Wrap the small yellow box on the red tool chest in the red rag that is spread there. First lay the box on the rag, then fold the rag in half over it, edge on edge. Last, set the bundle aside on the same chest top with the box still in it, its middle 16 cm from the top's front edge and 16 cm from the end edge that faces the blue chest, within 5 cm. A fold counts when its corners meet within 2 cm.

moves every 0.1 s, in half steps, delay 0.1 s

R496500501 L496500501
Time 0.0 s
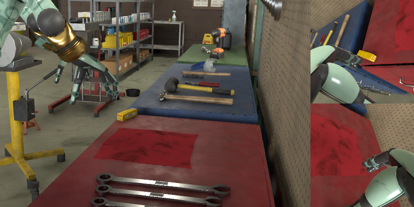C515 R464556467500600500584500555081t513490603i518589604m503590605e415494492 L435561544500600500416500445081t513510603i518411604m503411605e376501569

Re499498496
Re492490488
Rt500501500i500499500m500499500e488486481
R496500507499496498500t500505501i500495501m500495500
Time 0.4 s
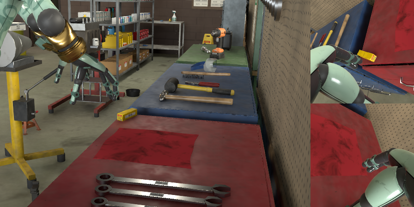C515 R464556467499600500584500555081t513490603i518589604m503590605e414492490 L435561545500600500416500445081t513510603i518411604m503411605e376501569

R495504520498490494500t500504501i500494501
R498512542499478490500t500507501i500494501m500495500
R498518565499466484500i500496500m500495500
R499524584498458480500t500507501i500496501m500498500
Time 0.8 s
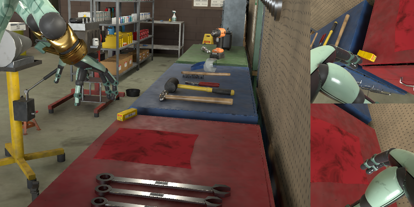C515 R464558474505600500576496565075t513496605i518582606m503584605e412492490 L435560544500600500416500445081t513510603i518411604m503411605e376501570

R498528594497450476500t501522501i500487501m500493500e493502510
R497530599497448476500t500508501i500495501m500497500e497494490
R497530599499448475500t501518500i500489500m500493500e507492481
R499530598499446475500t499488499i500508499m500502500e519500488
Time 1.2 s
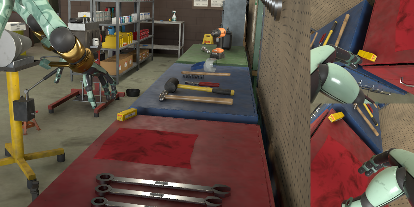C515 R465564494522598502546488588053t513510606i518573607m503579605e409492493 L435561545500600500416500445081t513510603i518411604m503411605e376501569

R499528598499446475500e530510495
R500530600499446475500i500509499e537514500
R500530600499446475500e543522506
R500530600499446475500e546528509
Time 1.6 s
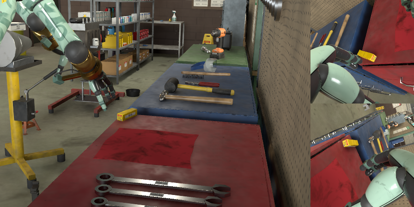C515 R466571516537592512505486599068t512499605i518580606m503580605e414493491 L435560544500600500416500445081t513510603i518411604m503411605e376501569

R500530600499446473500e542538521
R499530598499446473500e543544525
R499530598499446475500e543550525
R501530596499448475500
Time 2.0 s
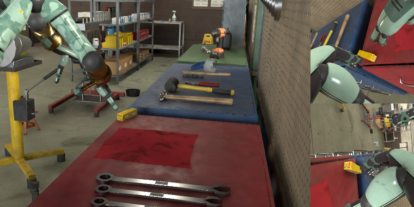C515 R468578541546584528459492591070t512498605i518580606m503581605e424502497 L435561545500600500416500445081t513510603i518411604m503411605e376501569

R501530596499446475500e537568535
R501528591499448475500e536574531
R505526582500456477500
R502520564501466483500
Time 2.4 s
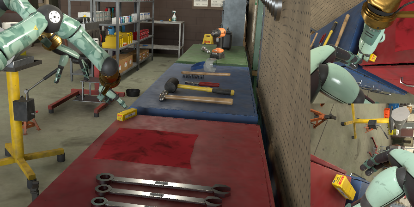C515 R469584562546577545428503569070t512498605i518580606m503581605e430516504 L435561545500600500416500445081t513510603i518411604m503411605e376501569

R498514542501476487500
R495508520500486492500
hold
hold
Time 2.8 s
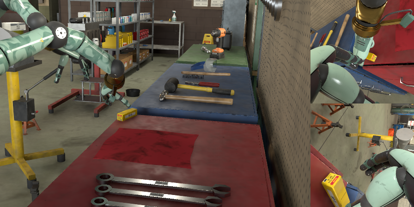C515 R469587569545574550420508560070t512498605i518580606m503581605e431523507 L435561545500600500416500445081t513510603i518411604m503411605e376501569

R497498497
hold
Rt501499500m500499500
R498504499t501503500i500496500m500495500
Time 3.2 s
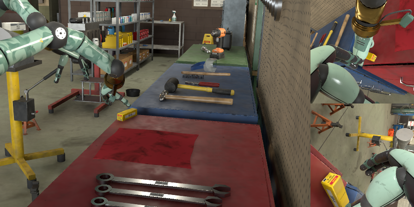C515 R469586569545574550420508560070t512498605i518580606m503581605e431523507 L435560545500600500416500445081t513510603i518411604m503411605e376501569

R499512502
R500520506i500496500m500495500
R503530510t500502500i500496500m500497500
R506536513t500502500
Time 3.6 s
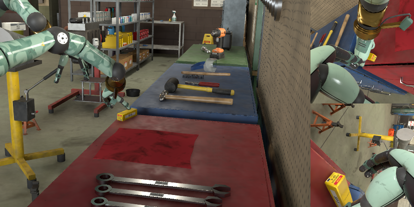C515 R470590570545574550420508560062t513501605i518576606m504575605e432527507 L435561545500600500416500445081t513510603i518411604m503411605e376501569

R506538513
R503532510t500502500m500499500
R500522506t500502500
R496510501502500499500t500500499i500501500
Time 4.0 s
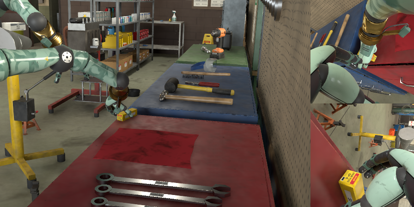C515 R473598574545574550420508560058t513503605i518574606m504574605e434539507 L435561545500600500416500445081t513510603i518411604m503411605e376501569

R493502496t500510500i500492500m500496500
Rt499501500i500500499m500499500
Rt500512500i500492500m500496500
Rt500497500i500504500m500502500
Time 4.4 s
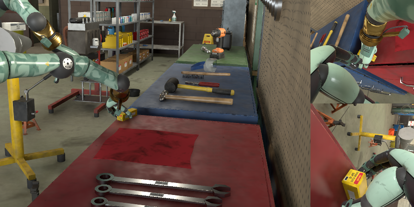C515 R473599574545574550420508560051t513508605i518570605m504572605e434543507 L435561545500600500416500445081t513510603i518411604m503411605e376501569

hold
hold
Rt500499500i500499500m500498500
Rt500510500i500489500m500489500
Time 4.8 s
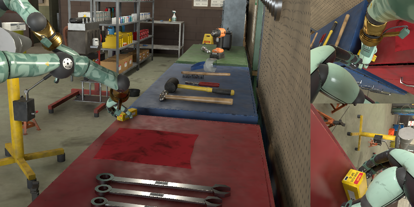C515 R473599575545574550420508560054t513506605i518573605m504573605e434543507 L435561545500600500416500445081t513510603i518411604m503411605e376501569

Rm500488500
Rt500509500i500489500m500488500
Rt500510499i500496500m500488500
Rt500511500i500500499m500489500
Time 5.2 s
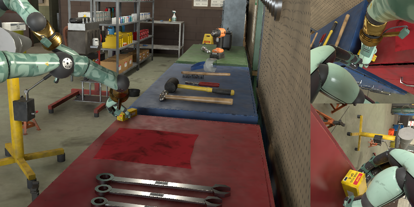C515 R473599575545574551420508560032t513517605i518564606m504559606e434543507 L435560545500600500416500445081t513510603i518411604m503411605e376501569

Rt500511500m500494500
Rt500500499i500497499m500499499
Rt500506498i500491499m500496498
Rt501512495i500486498m500493496
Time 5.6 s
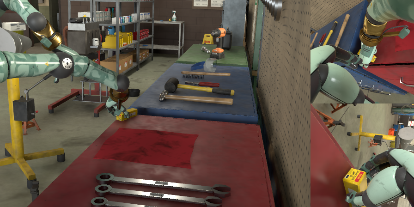C515 R473599574545574551420508560027t513521605i518565605m503556606e434543507 L435561545500600500416500445081t513510603i518411604m503411605e376501569

Rt501517494i500484497m500492497
Rt501515495
Ri499487497m501489496
R501490487500500500500t499512497
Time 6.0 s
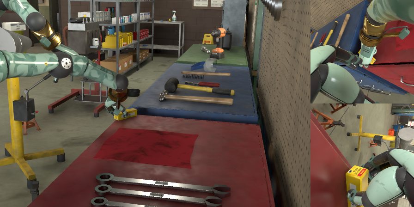C515 R472598575545574551420508559020t515526603i518560605m503557606e434544507 L434560545500600500417500445081t513510603i518411604m503411605e376501569

R501478487
R503460480500508500500t499514496i500491498
R503446468500520500500
R508452450500534500500t499516495i500494499
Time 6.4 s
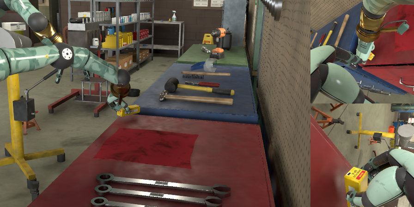C515 R475593572547574548423507563020t514523604i518557604m503555605e434537507 L436561544500600500416500445081t513510603i518411604m503411605e376501569

R515474431499548498500
R525492420500556500500
R530502416500558500500
R532504416498558501500
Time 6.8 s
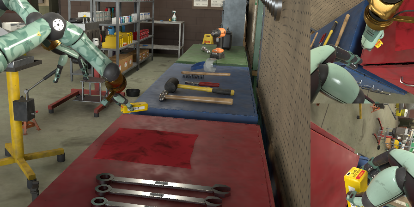C515 R480587557562573529451507587020t514523604i518557605m504555605e431517504 L434560545500600500416500445081t513510603i518411604m503411605e376501569

R532504416498556501500
R530502418498558501500
R529500421500558500500e490492503
R528504425500556500500e499502502
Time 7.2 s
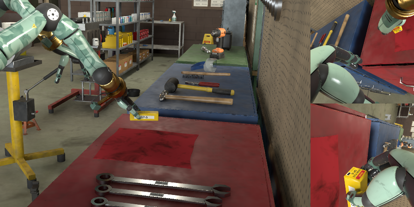C515 R488588538567574500492508599020t514523604i518557605m504555605e428511502 L435561545500600500416500445081t513510603i518411604m503411605e376501569

R529512427498554501500e502512508
R522528446500540500500e510526512
R509544474500520500500e515542516
R502544493e515542515
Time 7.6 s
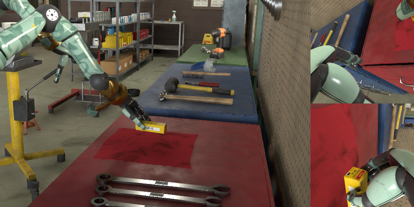C515 R493592524563574478526507596020t514523604i518557605m504555605e428512503 L435560545500600500416500445081t513510603i518411604m503411605e376501569

R498530501e512530507
R496516501499500498500e509516502
hold
Rt498516495
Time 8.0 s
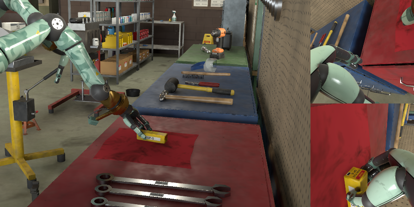C515 R494598523563574476527508596020t514523604i518557605m504555605e430518505 L435561545500600500416500445081t513510603i518411604m503411605e376501569

hold
hold
hold
hold
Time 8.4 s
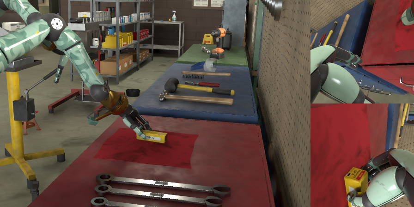C515 R494598523563574476527508596020t513523604i518557605m503555605e430518505 L435561545500600500416500445081t513510603i518411604m503411605e376501569

R494500500
hold
hold
Rt499515495
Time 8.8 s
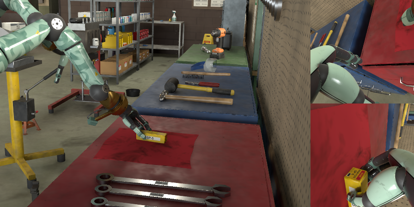C515 R493598524563574476527508596020t513523604i518557605m503555605e430518505 L435561545500600500416500445081t513510603i518411604m503411605e376501569

Rt500507498i500497499m500495498
Rt500499500i500501500m500501500
Rt500499500i500502500m500502500
Rt500498500i500503500m500503500
Rt500497500i500504500m500504500
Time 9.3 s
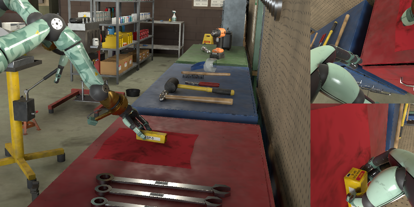C515 R493598524563574476527508596023t513522604i518558605m503557606e430518505 L435561545500600500416500445081t513510603i518411604m503411605e376501569

Rt500493500i500507500m500508500
Ri500504500
hold
Rm500501499
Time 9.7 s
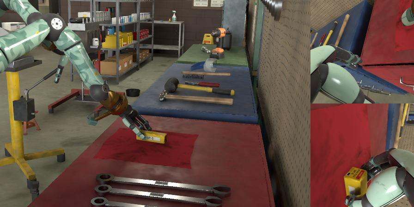C515 R493598524563574476527508596035t513517604i518564605m503564606e430518505 L435561545500600500416500445081t513510603i518411604m503411605e376501569

hold
R498490499t500491501i500509501m500508500
R498478499t500487501i500512501m500512501
R493464492505508503500t500492500i500508500m500508500
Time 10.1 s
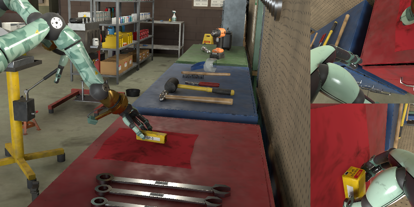C515 R493597523563574476527508596045t513511605i518568606m503568605e430517505 L435561545500600500416500445081t513510603i518411604m503411605e376501569

R488454481512522505500t500488500i500511500m500511500
R485462469519536507500t500484498i500514498m500515499
R484480461522546510500i500513499m500514500
R483494457524550512500i500508498
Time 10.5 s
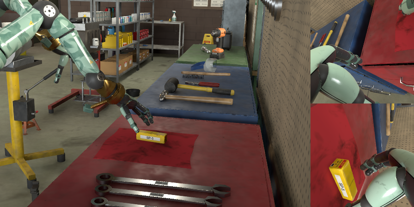C515 R491589518554579473545500589077t512494604i518584605m503584606e426510503 L435561545500600500416500445081t513510603i518411604m503411605e376501569

R483502457526550511500
R483502455527552513500i500501500
R482500453527552513500
R482502453524552512500
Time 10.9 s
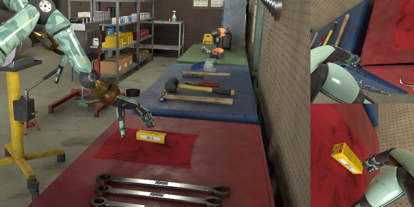C515 R487589509535589472576490564081t512489603i518590604m503589605e424507502 L435561545500600500416500445081t513510603i518411604m503411605e376501569

R482502453524552512500
R482500453524550512500
R482500453526550511500
R482502453527552513500
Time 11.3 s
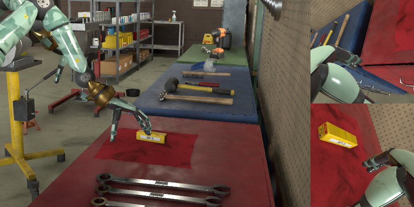C515 R483590499517597481595488527081t512489603i518589604m503589605e424504499 L435561545500600500416500445081t513510603i518411604m503411605e376501569

R482504451525552514500
R483514455522548512500
R484528461519542509500
R488534472512528507500
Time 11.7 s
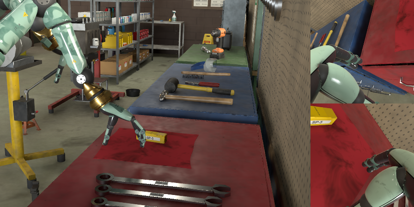C515 R480593489503600496599496488081t512489603i518589604m503589605e427502494 L435561544500600500416500445081t513510603i518411604m503411605e376501569

R492532488505512503500
R495522497
R496510501500500500500
hold
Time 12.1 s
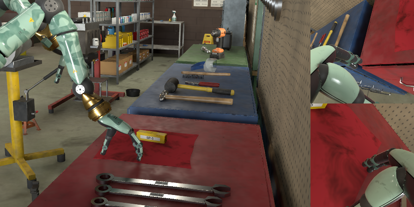C515 R479599487501600500598499479081t512489603i518589604m503589605e432506492 L435561544500600500416500445081t513510603i518411604m503411605e376501569

hold
hold
hold
hold
R498502501
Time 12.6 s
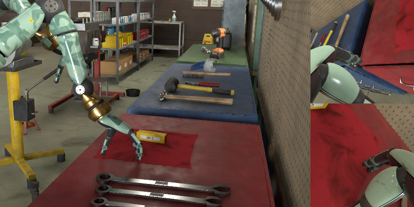C515 R479599487501600500598499479081t512489603i518589604m503589605e432506492 L435560544500600500416500445081t513510603i518411604m503411605e376501569

R501506502
R498510501
R496512499
R498512499
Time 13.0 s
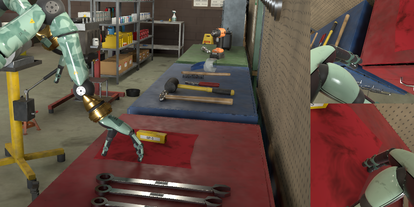C515 R479600487502600500598498479081t512489603i518589604m503590605e433507492 L435560545500600500416500445081t513510603i518411604m503411605e376501569

hold
R498510499t501500500
hold
R498510492m501499501
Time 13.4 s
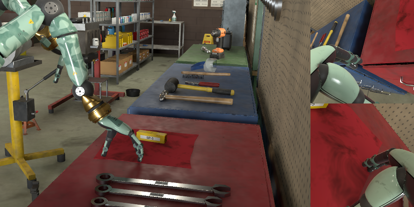C515 R479600487502600500598498479081t512489603i518589604m503590605e433507492 L434561545500600500416500445081t513510603i518411604m503411605e376501569

R495508483
R492508473
R492510465m499498501
R491508461501500502500t499501500
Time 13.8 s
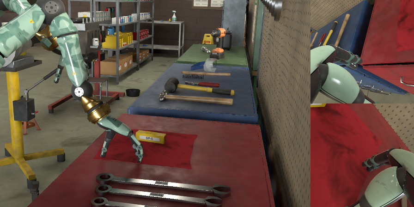C515 R479600485502600500598498479081t514489603i518589604m505591605e434507489 L435561545500600500416500445081t513510603i518411604m503411605e376501570

R489508462
R491510469t498501500m498498501
R494510479t498511502i500495501m499493500
R494508487i500488501m499487500
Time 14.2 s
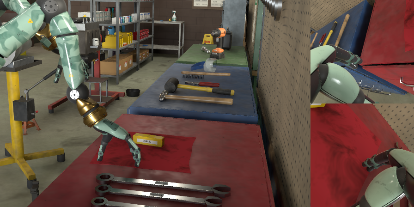C515 R477600478502600500598498480081t514489603i518589604m505591605e436505483 L435560545500600500416500445081t513510603i518411604m503411605e376501569

Ri500491501
Rt499508501m499494501
R499510496t500507501i500496500m500495501
hold
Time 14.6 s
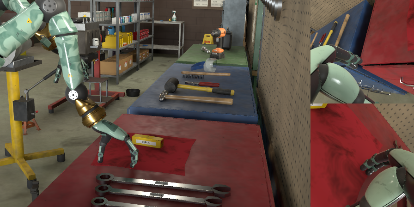C515 R477600477502600500598498479073t513495604i518580605m504581605e436505482 L435561545500600500416500445081t513510603i518411604m503411605e376501569

R499508496t500503501i500499500m500498501
Rt500512501i500495500m500495500
Rt501519501i500490501m500493500
Rt501524500i499488500m500492500
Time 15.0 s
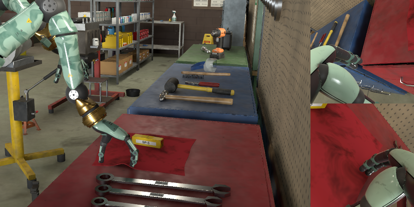C515 R477599477501600500598499479067t512497604i518576605m504579605e436505482 L435561545500600500416500445081t513510603i518411604m503411605e376501569

Rt501522500i500489500m500492500
Rt501516499m500494500
Ri500494499m500492500
R501510498i500495499m499493500
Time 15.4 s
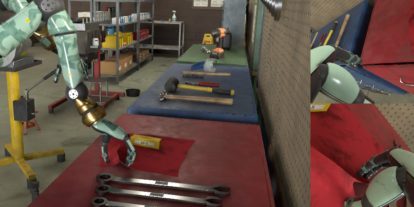C515 R476599477501600500598499479039t513516605i518564606m504570605e436505482 L434560545500600500416500445081t513510603i518411604m503411605e376501570

Rt500503499m499494500
Rt500501500i500498500m500496500
Rm500497500
hold
R497506497t500499500i500502500m500499500
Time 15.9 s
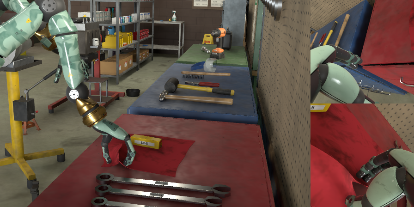C515 R477599477501600500598499480032t512517604i518560605m503563605e436505482 L435561545500600500416500445081t513510603i518411604m503411605e376501569

R497502497t500495500i500506500m500504500
R497488497t500491500i500510500m500507500
R497470497t500491500m500507500
R493466498503482495500
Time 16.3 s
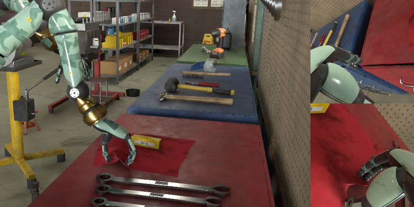C515 R477598477501600500598499480043t512512604i518567605m503568605e435504482 L436561545500600500416500445081t513510603i518411604m503411605e376501569

R491470496504458491500
R493480496505446490500
R494490495507444490500
R497496497507444490500
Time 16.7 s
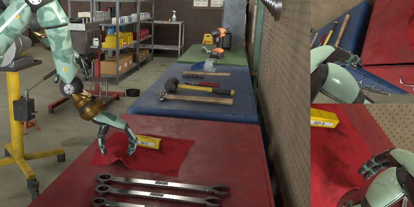C515 R477592476506600505599493511050t512508604i518570605m503571605e434499467 L435560544500600500416500445081t513510603i518411604m503411605e376501569

R497496497507442490500
R497496497505442490500
R496496499507444490500e476556388
R496498499505452490500e483552420
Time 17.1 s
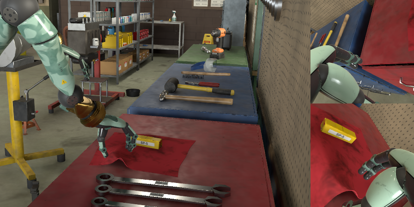C515 R477591476510599514585484551050t512508604i518570605m503571605e431504442 L435561544500600500416500445081t513510603i518411604m503411605e376501570

R495500497502464491500e496532464
R496500499502472493500e507514494
R496500501503472495500
R496502499502462493500e531494543
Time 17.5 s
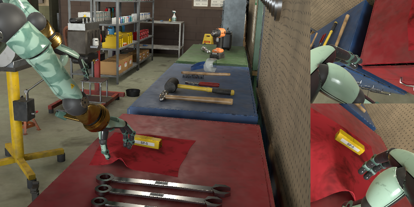C515 R477591475512597520567478571050t512508604i518570605m503571605e429511431 L435560544500600500416500445081t513510603i518411604m503411605e376501570

R494502500504450491500
R494504500506444492500
R494508495508444491500
R493514496506458492500
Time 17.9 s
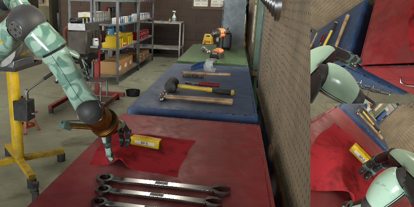C515 R477592475508596527535472589050t512508604i518570605m503571605e435511439 L435561545500600500416500445081t513510603i518411604m503411605e376501570

R493522498503478495500
R496518499501490498500
hold
hold
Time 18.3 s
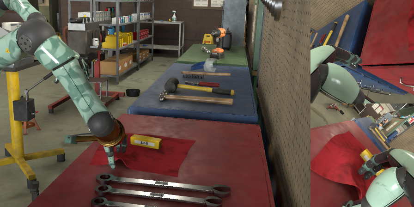C515 R477596474507595531519469593050t512508604i518570605m503571605e439518439 L435560544500600500416500445081t513510603i518411604m503411605e376501570

hold
hold
hold
R497502511498504501500
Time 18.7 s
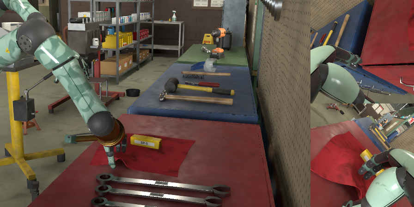C515 R477596475507595531519469593050t512508604i518570605m503571605e439518440 L435561545500600500416500445081t513510603i518411604m503411605e376501570

R498504521498506501500
R501504527
R502502529500504500500
R501500527
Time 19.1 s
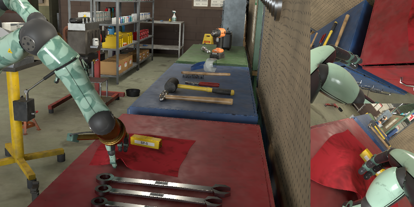C515 R478597479507595530522470593050t512508604i518570605m503571605e440518441 L435561544500600500416500445081t513510603i518411604m503411605e376501570

R500498523t500506500i500495500m500496500
R497498511m500495500
R496500499t500506500i500495500
R494500495t500505500i500496500m500495500
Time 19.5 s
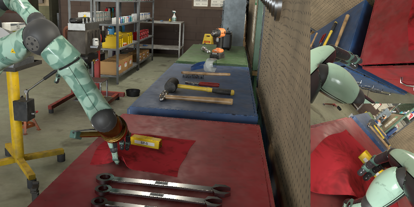C515 R478597483507595529523470592042t513512604i517566605m503567605e441518442 L435561545500600500416500445081t513510603i518411604m503411605e376501570

R494500495i500496500m500495500
R495500497t500504500i500496500
R495502497i500496500m500496500
R495502497t500503500i500496500m500496500
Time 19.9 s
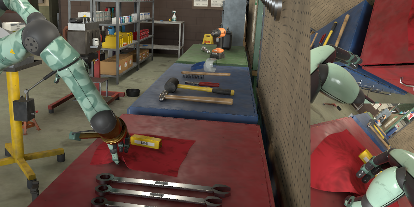C515 R478597482507595530523470592032t513517604i517562605m504562605e441518442 L435560544500600500416500445081t513510603i518411604m503411605e376501570

R495500497t500503500i500496500m500496500
R494500495i500497500m500496500
Rt500503500i500496500m500496500
R495500497t500503500m500496500
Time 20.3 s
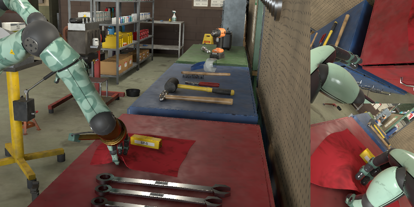C515 R478598481507595530523470592025t513519604i517557605m504557605e441519442 L435561544500600500416500445081t513510603i518411604m503411605e376501570

R495500497t500503500i500496500m500496500
R494500495t500503500i500496500m500496500
R494500495t500503500m500496500
R495502497t500503500i500496500m500496500
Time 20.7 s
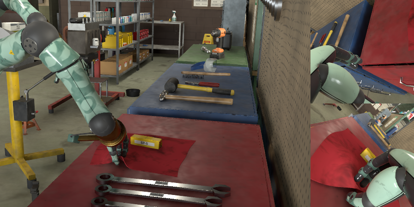C515 R478598480507595530523469592017t513523604i517553605m504552605e441519441 L435561544500600500416500445081t513510603i518411604m503411605e376501570

R495502497t500504500i500496500m500496500
R493500498i500496500m500495500
R495500497t500503500i500496500m500495500
R495500497t500503500i500496500m500495500
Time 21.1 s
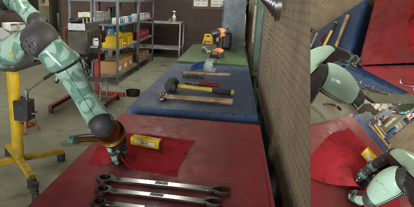C515 R477598479507595530523469592009t513526604i517549605m504547605e441519441 L435561544500600500416500445081t513510603i518411604m503411605e376501570

Rt500504500i500495500m500495500
Ri500495500m500495500
R496500501t500504500i500494499m500495500
Rt500504500i500494499m500496500
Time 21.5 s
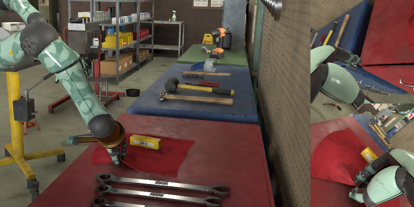C515 R477598479507595530523470592001t513529604i518545606m504541605e441519441 L435561544500600500416500445081t513510603i518411604m503411605e376501570

Rt500505500i500494498m500497500
Rt500506500
Rt500505499i500496499m500498499
Rt501510496i499492497m500495497
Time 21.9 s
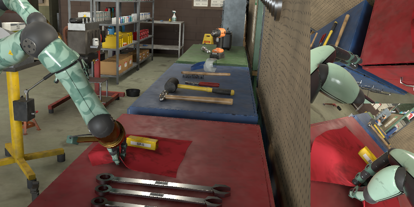C515 R477598479507595530523469592000t513530605i518543606m503540606e441519441 L435560544500600500416500445081t513510603i518411604m503411605e376501570

Rt502516494i498488495m501493496
hold
hold
hold
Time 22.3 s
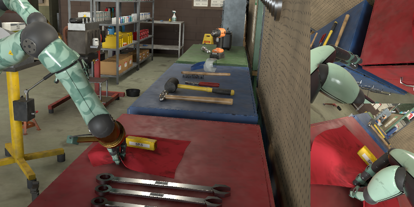C515 R477598479507595530523469592000t512530605i516542605m504539606e441519441 L435561545500600500416500445081t513510603i518411604m503411605e376501570

hold
hold
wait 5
R497494503496500501500
R498488507490502501500
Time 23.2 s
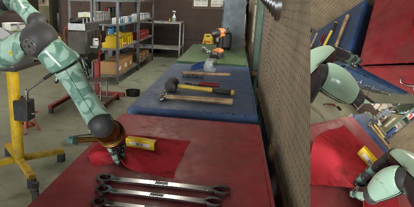C515 R477598479507595529523470592000t512530605i516542605m505539606e441520441 L435561544500600500416500445081t513510603i518411604m503411605e376501570

R498476515482502503500
R498464521475504507500
R500458527469508509500e491446569
R501456533467510508500
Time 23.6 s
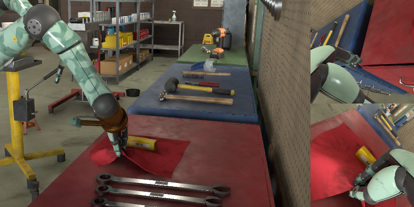C515 R478593482503599514527486595000t512530605i516542605m505539606e440511449 L435561544500600500416500445081t513510603i518411604m503411605e376501570

R505458540467512509500
R508464548468512511500
R510468557470510511500
R514474569470508511500
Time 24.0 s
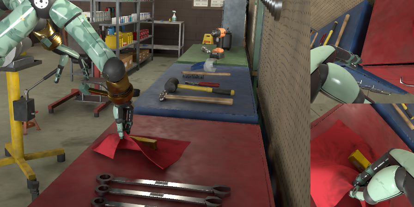C515 R480584490496599488535512593000t512530605i516542605m505539606e436502470 L435560545500600500416500445081t513510603i518411604m503411605e376501570

R515490579474506510500
R514506585478502509500
R513522582483498507500
R512536576487496504500
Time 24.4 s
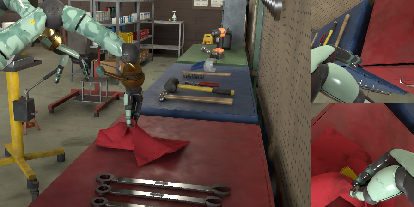C515 R484583507488594469536534587000t512530605i516542605m505539606e434509493 L435561545500600500416500445081t513510603i518411604m503411605e376501569

R509544560490492503500
R506546544494488502500
R502542529496490501500
R499530517498494501500
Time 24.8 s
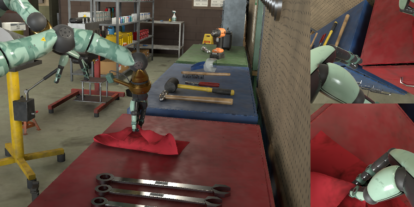C515 R487592520487591460528542586000t512530605i516542605m505539606e438525500 L435561545500600500416500445081t513510603i518411604m503411605e376501569

R497514505500496500500
hold
hold
hold
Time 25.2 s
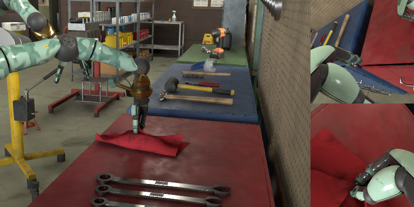C515 R487595522488591459526543587000t512530605i516542605m505540606e439531500 L435561544500600500416500445081t513510603i518411604m503411605e376501569

R493500498
hold
hold
R491498496
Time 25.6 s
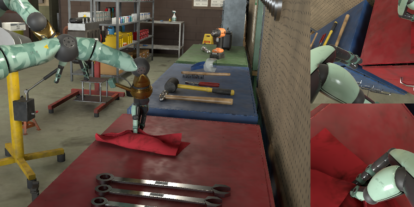C515 R487595522488591460526542587000t512530605i516542605m505540606e439531500 L435561545500600500416500445081t513510603i518411604m503411605e376501569

hold
hold
hold
hold
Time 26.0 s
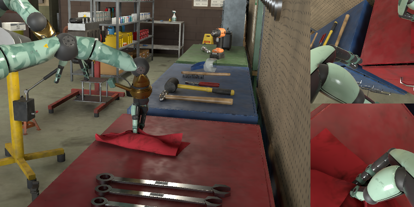C515 R487595521488591460526542587000t512530605i516542605m505540606e439530500 L435561545500600500416500445081t513510603i518411604m503411605e376501569

hold
hold
hold
hold
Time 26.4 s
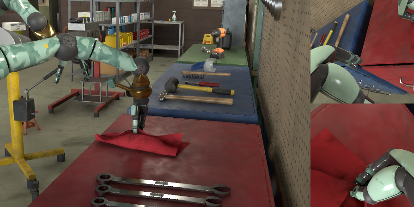C515 R487595521488591460526542587000t512530605i516542605m505540606e439530500 L435561545500600500416500445081t513510603i518411604m503411605e376501569

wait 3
Rt501512496i501494498m499498498
Rt501502498i502504500m499508499
Rt500494499i501512500m499515499
Rt500492500i500514500m500514499
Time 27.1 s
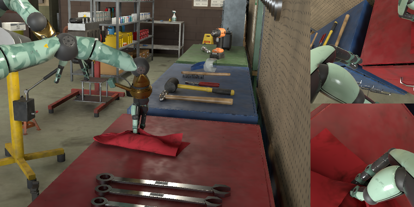C515 R487595521488591460526542587002t513531604i518545606m504546605e439530500 L435561545500600500416500445081t513510603i518411604m503411605e376501569

Rt500491501i500513499m500511500
Rt500496500i500506499m500504500
hold
R491500498
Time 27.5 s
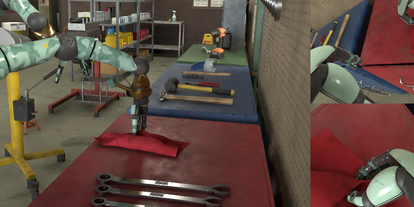C515 R487595521488591460526542587020t512523604i518556605m504556605e439530500 L435561545500600500416500445081t513510603i518411604m503411605e376501569

R492500502503502497500
R493498510511504495500
R491498519519506493500
R491498526524508491500
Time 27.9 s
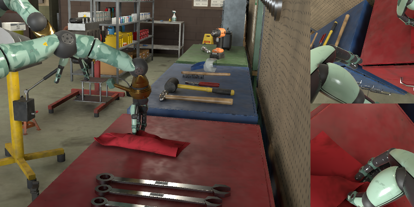C515 R487595523489593465529537588020t513523604i518556605m504556605e438528501 L435561545500600500416500445081t513510603i518411604m503411605e376501569

R490498530526510490500
R489496532526512490500
R485492534524514491500e498478492
R482484530522516491500
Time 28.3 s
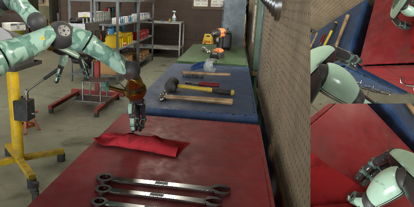C515 R486595531494599484538517591020t513523604i518556605m504556605e436522501 L435561545500600500416500445081t513510603i518411604m503411605e376501569

R485462519515512494500
R490440507
R492438500502502499500
R493452498
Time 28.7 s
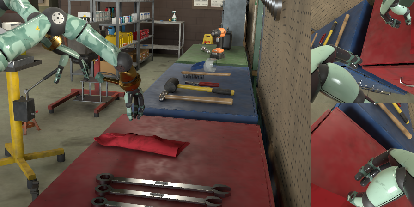C515 R484586535497600493545507589020t513523604i518556605m504556605e433514499 L435561544500600500416500445081t513510603i518411604m503411605e376501569

R495474497
hold
hold
hold
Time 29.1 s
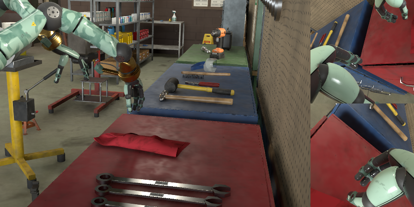C515 R484581535497600494546507589020t513523604i518556605m504556605e430511499 L435561545500600500416500445081t513510603i518411604m503411605e376501569

hold
hold
R487498485508494498500t500491500i500508500m500508500
R480500468515490496500t500485500i500515500m500515500
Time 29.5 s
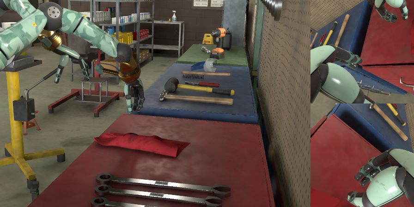C515 R484581535497600494545506589020t513523604i518556605m504556605e430511499 L435561545500600500416500445081t513510603i518411604m503411605e376501569

R467500445526482490500
R456502425534474488500t500491500i500508500e544472356
R449510419538470487500e547504339
R454520428536474488500e538534364
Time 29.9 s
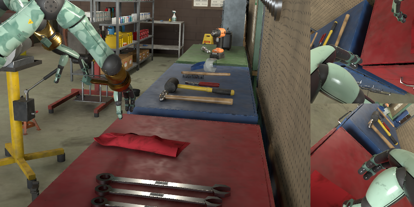C515 R476581523504599516530484594048t512509604i518570605m504570605e436503478 L435561545500600500416500445081t513510603i518411604m503411605e376501569

R471534456523484493500e530544425
R487544485e527544478
R494544502500498500500
R495534506
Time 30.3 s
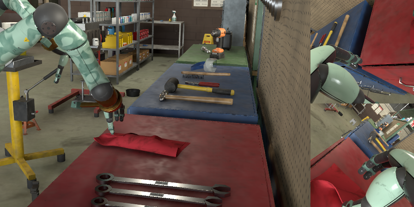C515 R472589515506595531520469593050t512508604i518570605m504571605e442510457 L435561544500600500416500445081t513510603i518411604m503411605e376501570

R494518502
hold
hold
hold
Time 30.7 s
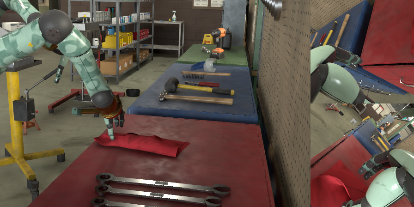C515 R472592516506595531519469593050t512508604i518570605m504571605e444514457 L435561545500600500416500445081t513510603i518411604m503411605e376501570

hold
hold
R497500505
R499500504
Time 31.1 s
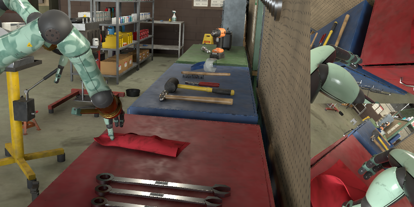C515 R472592516506595531519469593050t512508604i518570605m504571605e444514457 L435561544500600500416500445081t513510603i518411604m503411605e376501570

L496500499
hold
hold
hold
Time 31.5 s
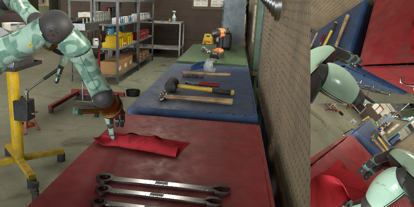C515 R472592516506595531519469593050t512508604i518570605m504571605e444514458 L435561544500600500416500445081t513510603i518411604m503411605e376501569

R491506505
R488512510
R491512513
R495508518
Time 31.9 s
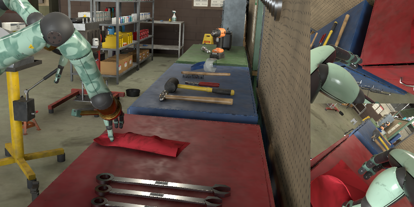C515 R471594517506595531520469593050t512508604i518570605m504571605e445515458 L435561544500600500416500445081t513510603i518411604m503411605e376501570

R496504522
R497498524
R497492526
R496488528
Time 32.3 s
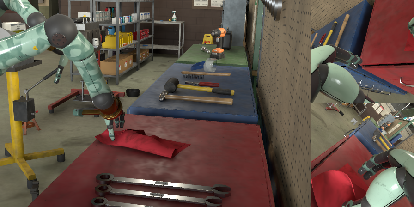C515 R472594523506595530519469593050t512508604i518570605m504571605e446516462 L435561544500600500416500445081t513510603i518411604m503411605e376501570

R494486531
R494484535
R495486539496498499500
R494492543494496500500
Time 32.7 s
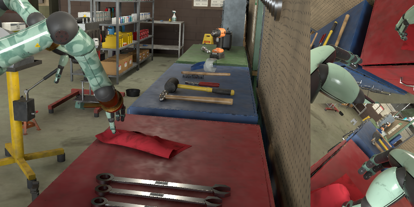C515 R471591529506595530519469593050t512508604i518570605m504571605e446515465 L435561544500600500416500445081t513510603i518411604m503411605e376501569

R492498546492494500500
R491498548490492501500t500506500i500496500m500496500
R494482545490492501500t500513500i500488500m500488500
R500466537492498502500t500513500i500488500m500488500
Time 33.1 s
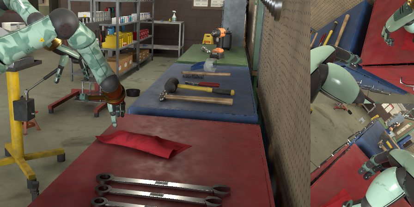C515 R471590539504597523515477596046t512510604i518568605m504569605e443514478 L435561544500600500416500445081t513510603i518411604m503411605e376501569

R516464512496512501500t500511500i500488500m500488500
R531474485498526501500t500509500i500495500m500495500
R538488466498534501500t500502500i500495500m500495500
R540500459498536501500t500503500i500496500m500496500
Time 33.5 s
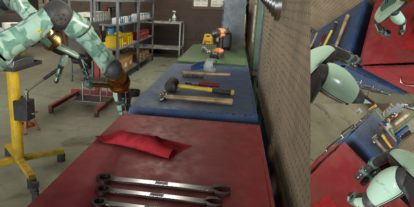C515 R476584540505598519526480594020t512524604i518556605m504556605e439509484 L435561545500600500416500445081t513510603i518411604m503411605e376501569

R540506459498536501500t501500500i500498500m500499500e511508480
R539506462498538501500t501506499i500496499m500498499e513510480
R539506462496538501500t500501500i500499500m500499500e511510482
R536506460496536501500t500505499i500496499m500497500e507508496
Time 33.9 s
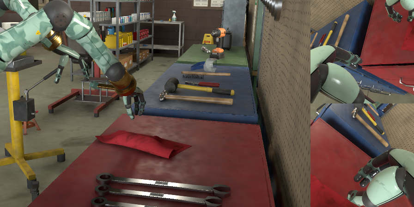C515 R487585531509598516552482584014t513526604i518552605m504553605e440509479 L435561544500600500416500445081t513510603i518411604m503411605e376501569

R533508463498534499500t500498500i500501500m500501500e502508508
R530510466498532499500t500499500m499500500e500508521
R518518476498522501500m500501500
R507522490498512499500
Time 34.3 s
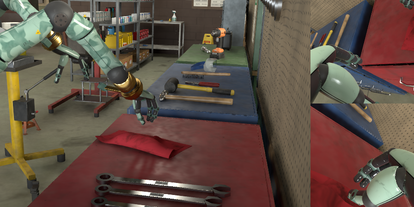C515 R495587523511599511571484569014t513526604i518552605m503553605e441510479 L435560544500600500416500445081t513510603i518411604m503411605e376501569

R499516496
hold
hold
R494500500
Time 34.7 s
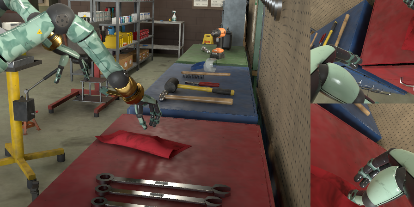C515 R496590522512599510573484566014t513526604i518552605m504553605e440511483 L435561545500600500416500445081t513510603i518411604m503411605e376501569

hold
hold
R496502499502504499500
R499504496503510497500
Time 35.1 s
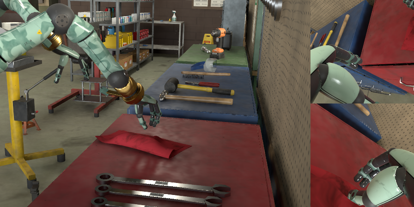C515 R496590522512599510573484566014t513526604i518553605m504553605e440511483 L435561544500600500416500445081t513510603i518411604m503411605e376501569

R505506490505518494500
R511508488505524494500
R509514489505522494500
R506522492505516494500
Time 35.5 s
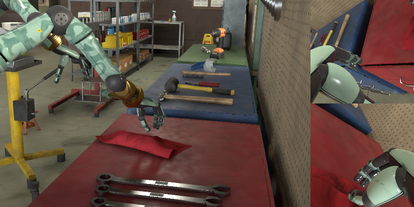C515 R499591520517598512581480554014t513526604i518553605m504553605e438513490 L435561545500600500416500445081t513510603i518411604m503411605e376501569

R503526495
R498524499499504498500
R496514499
hold
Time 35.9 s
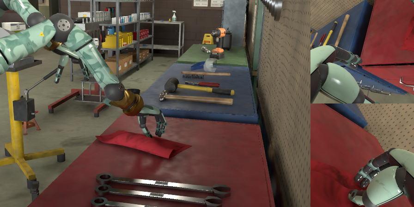C515 R500597519519597512584477549014t513526604i518553605m504553605e438518496 L435561544500600500416500445081t513510603i518411604m503411605e376501569

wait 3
R496498499
hold
hold
R496500499
R496506499
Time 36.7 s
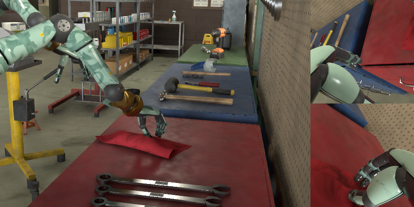C515 R500597519519597512584477549014t513526604i518553605m504553605e438518496 L435561544500600500416500445081t513510603i518411604m503411605e376501569

R496512499
R496510501
R494508502
R494508500
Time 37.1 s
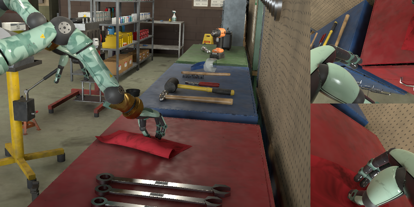C515 R500598519520597512584477549014t513526604i518553605m504553605e438519496 L435561544500600500416500445081t513510603i518411604m503411605e376501569

R496508501t500499501
R501508510
R504506522
R506506534t501496501
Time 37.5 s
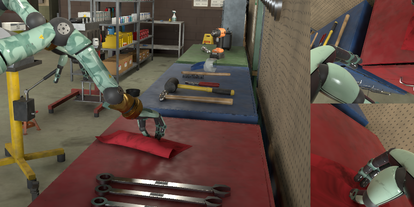C515 R500598520520597512584477549012t512529604i518553605m504553605e438521497 L435560544500600500416500445081t513510603i518411604m503411605e376501569

R508506543t502496501
R507506546t502495502
R507506546
R507506546t503495502
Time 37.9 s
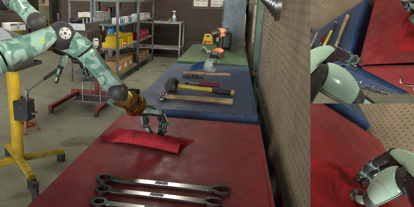C515 R502598528519597511584478549012t511528604i518553605m504553605e438523498 L435561544500600500416500445081t513510603i518411604m503411605e376501569

R506506544
R506506544t504495501
R507506546
R507506546
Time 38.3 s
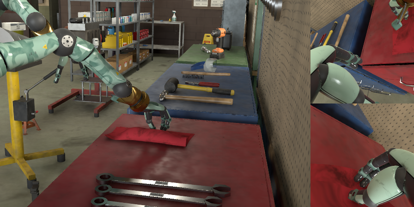C515 R505598539519597511584478549014t512526605i518553605m504553605e440530499 L435561544500600500416500445081t513510603i518411604m503411605e376501569

R508506541
R506506534
R503506526
R500506515
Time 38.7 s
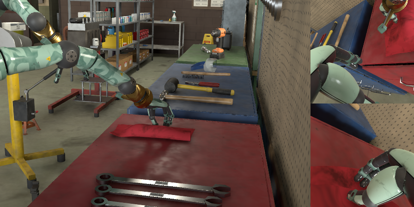C515 R507598547519597511584478549015t513525605i518553605m504553605e441536499 L435561544500600500416500445081t513510603i518411604m503411605e376501569

hold
Rt501498500
Rt501499500
R493504498t501494500i500505500m500504500
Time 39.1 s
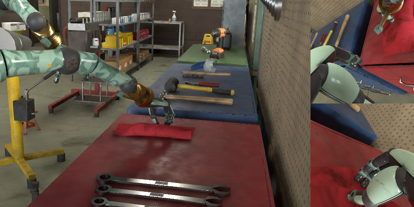C515 R508598549519597512584477549015t513525605i518553605m504553605e441539499 L435560544500600500416500445081t513510603i518411604m503411605e376501569

R493494498t501484500i500513500m500513500
R493478498t501472499i500521500m500519500
R488450495t501470497i500518500m500519500
R478428488t499485498i500512500m500512500
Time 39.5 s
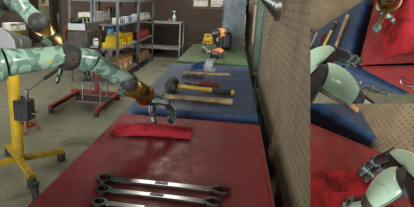C515 R508595549519597511584478549048t514507605i518568605m504567605e441536499 L436561545500600500416500445081t513510603i518411604m503411605e376501569

R457420475500498500500t498499500
R442420465t498507501
R441430461500500500500
R446444466
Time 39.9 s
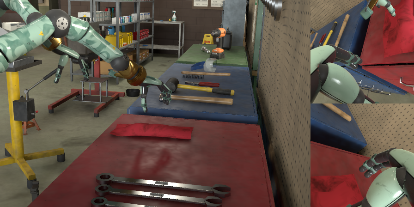C515 R500578543520597512584477549062t513501604i518576605m504575605e435515498 L435560544500600500416500445081t513510603i518411604m503411605e376500569

R462462476
R475478486
R488490495
hold
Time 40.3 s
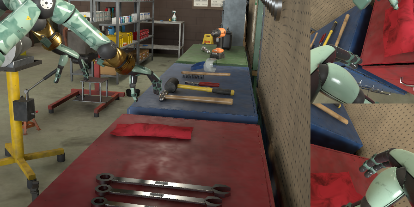C515 R493570538520597512584477549060t513503604i518576605m504576605e427503495 L435561545500600500416500445081t513510603i518411604m503411605e376501569

R496500499
hold
hold
hold
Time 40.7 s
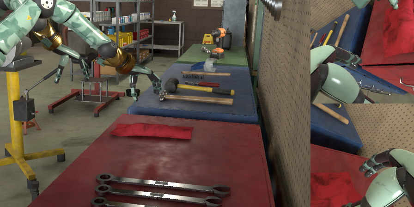C515 R493570538519597512584477549060t513503604i518576605m504576605e427503495 L435561544500600500416500445081t513510603i518411604m503411605e376501569

hold
hold
hold
hold
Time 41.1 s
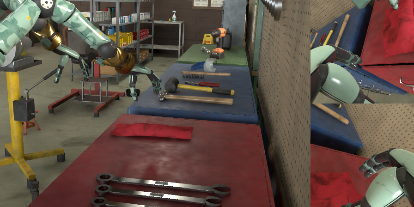C515 R493570538519597512584477549060t513503604i518576605m504576605e427503495 L435561545500600500416500445081t513510603i518411604m503411605e376501569

hold
hold
hold
hold
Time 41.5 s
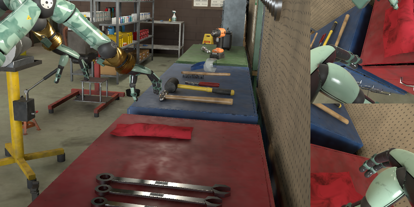C515 R493570538519597512584477549060t513503604i518576605m504576605e427503495 L435561544500600500416500445081t513510603i518411604m503411605e376501569

done
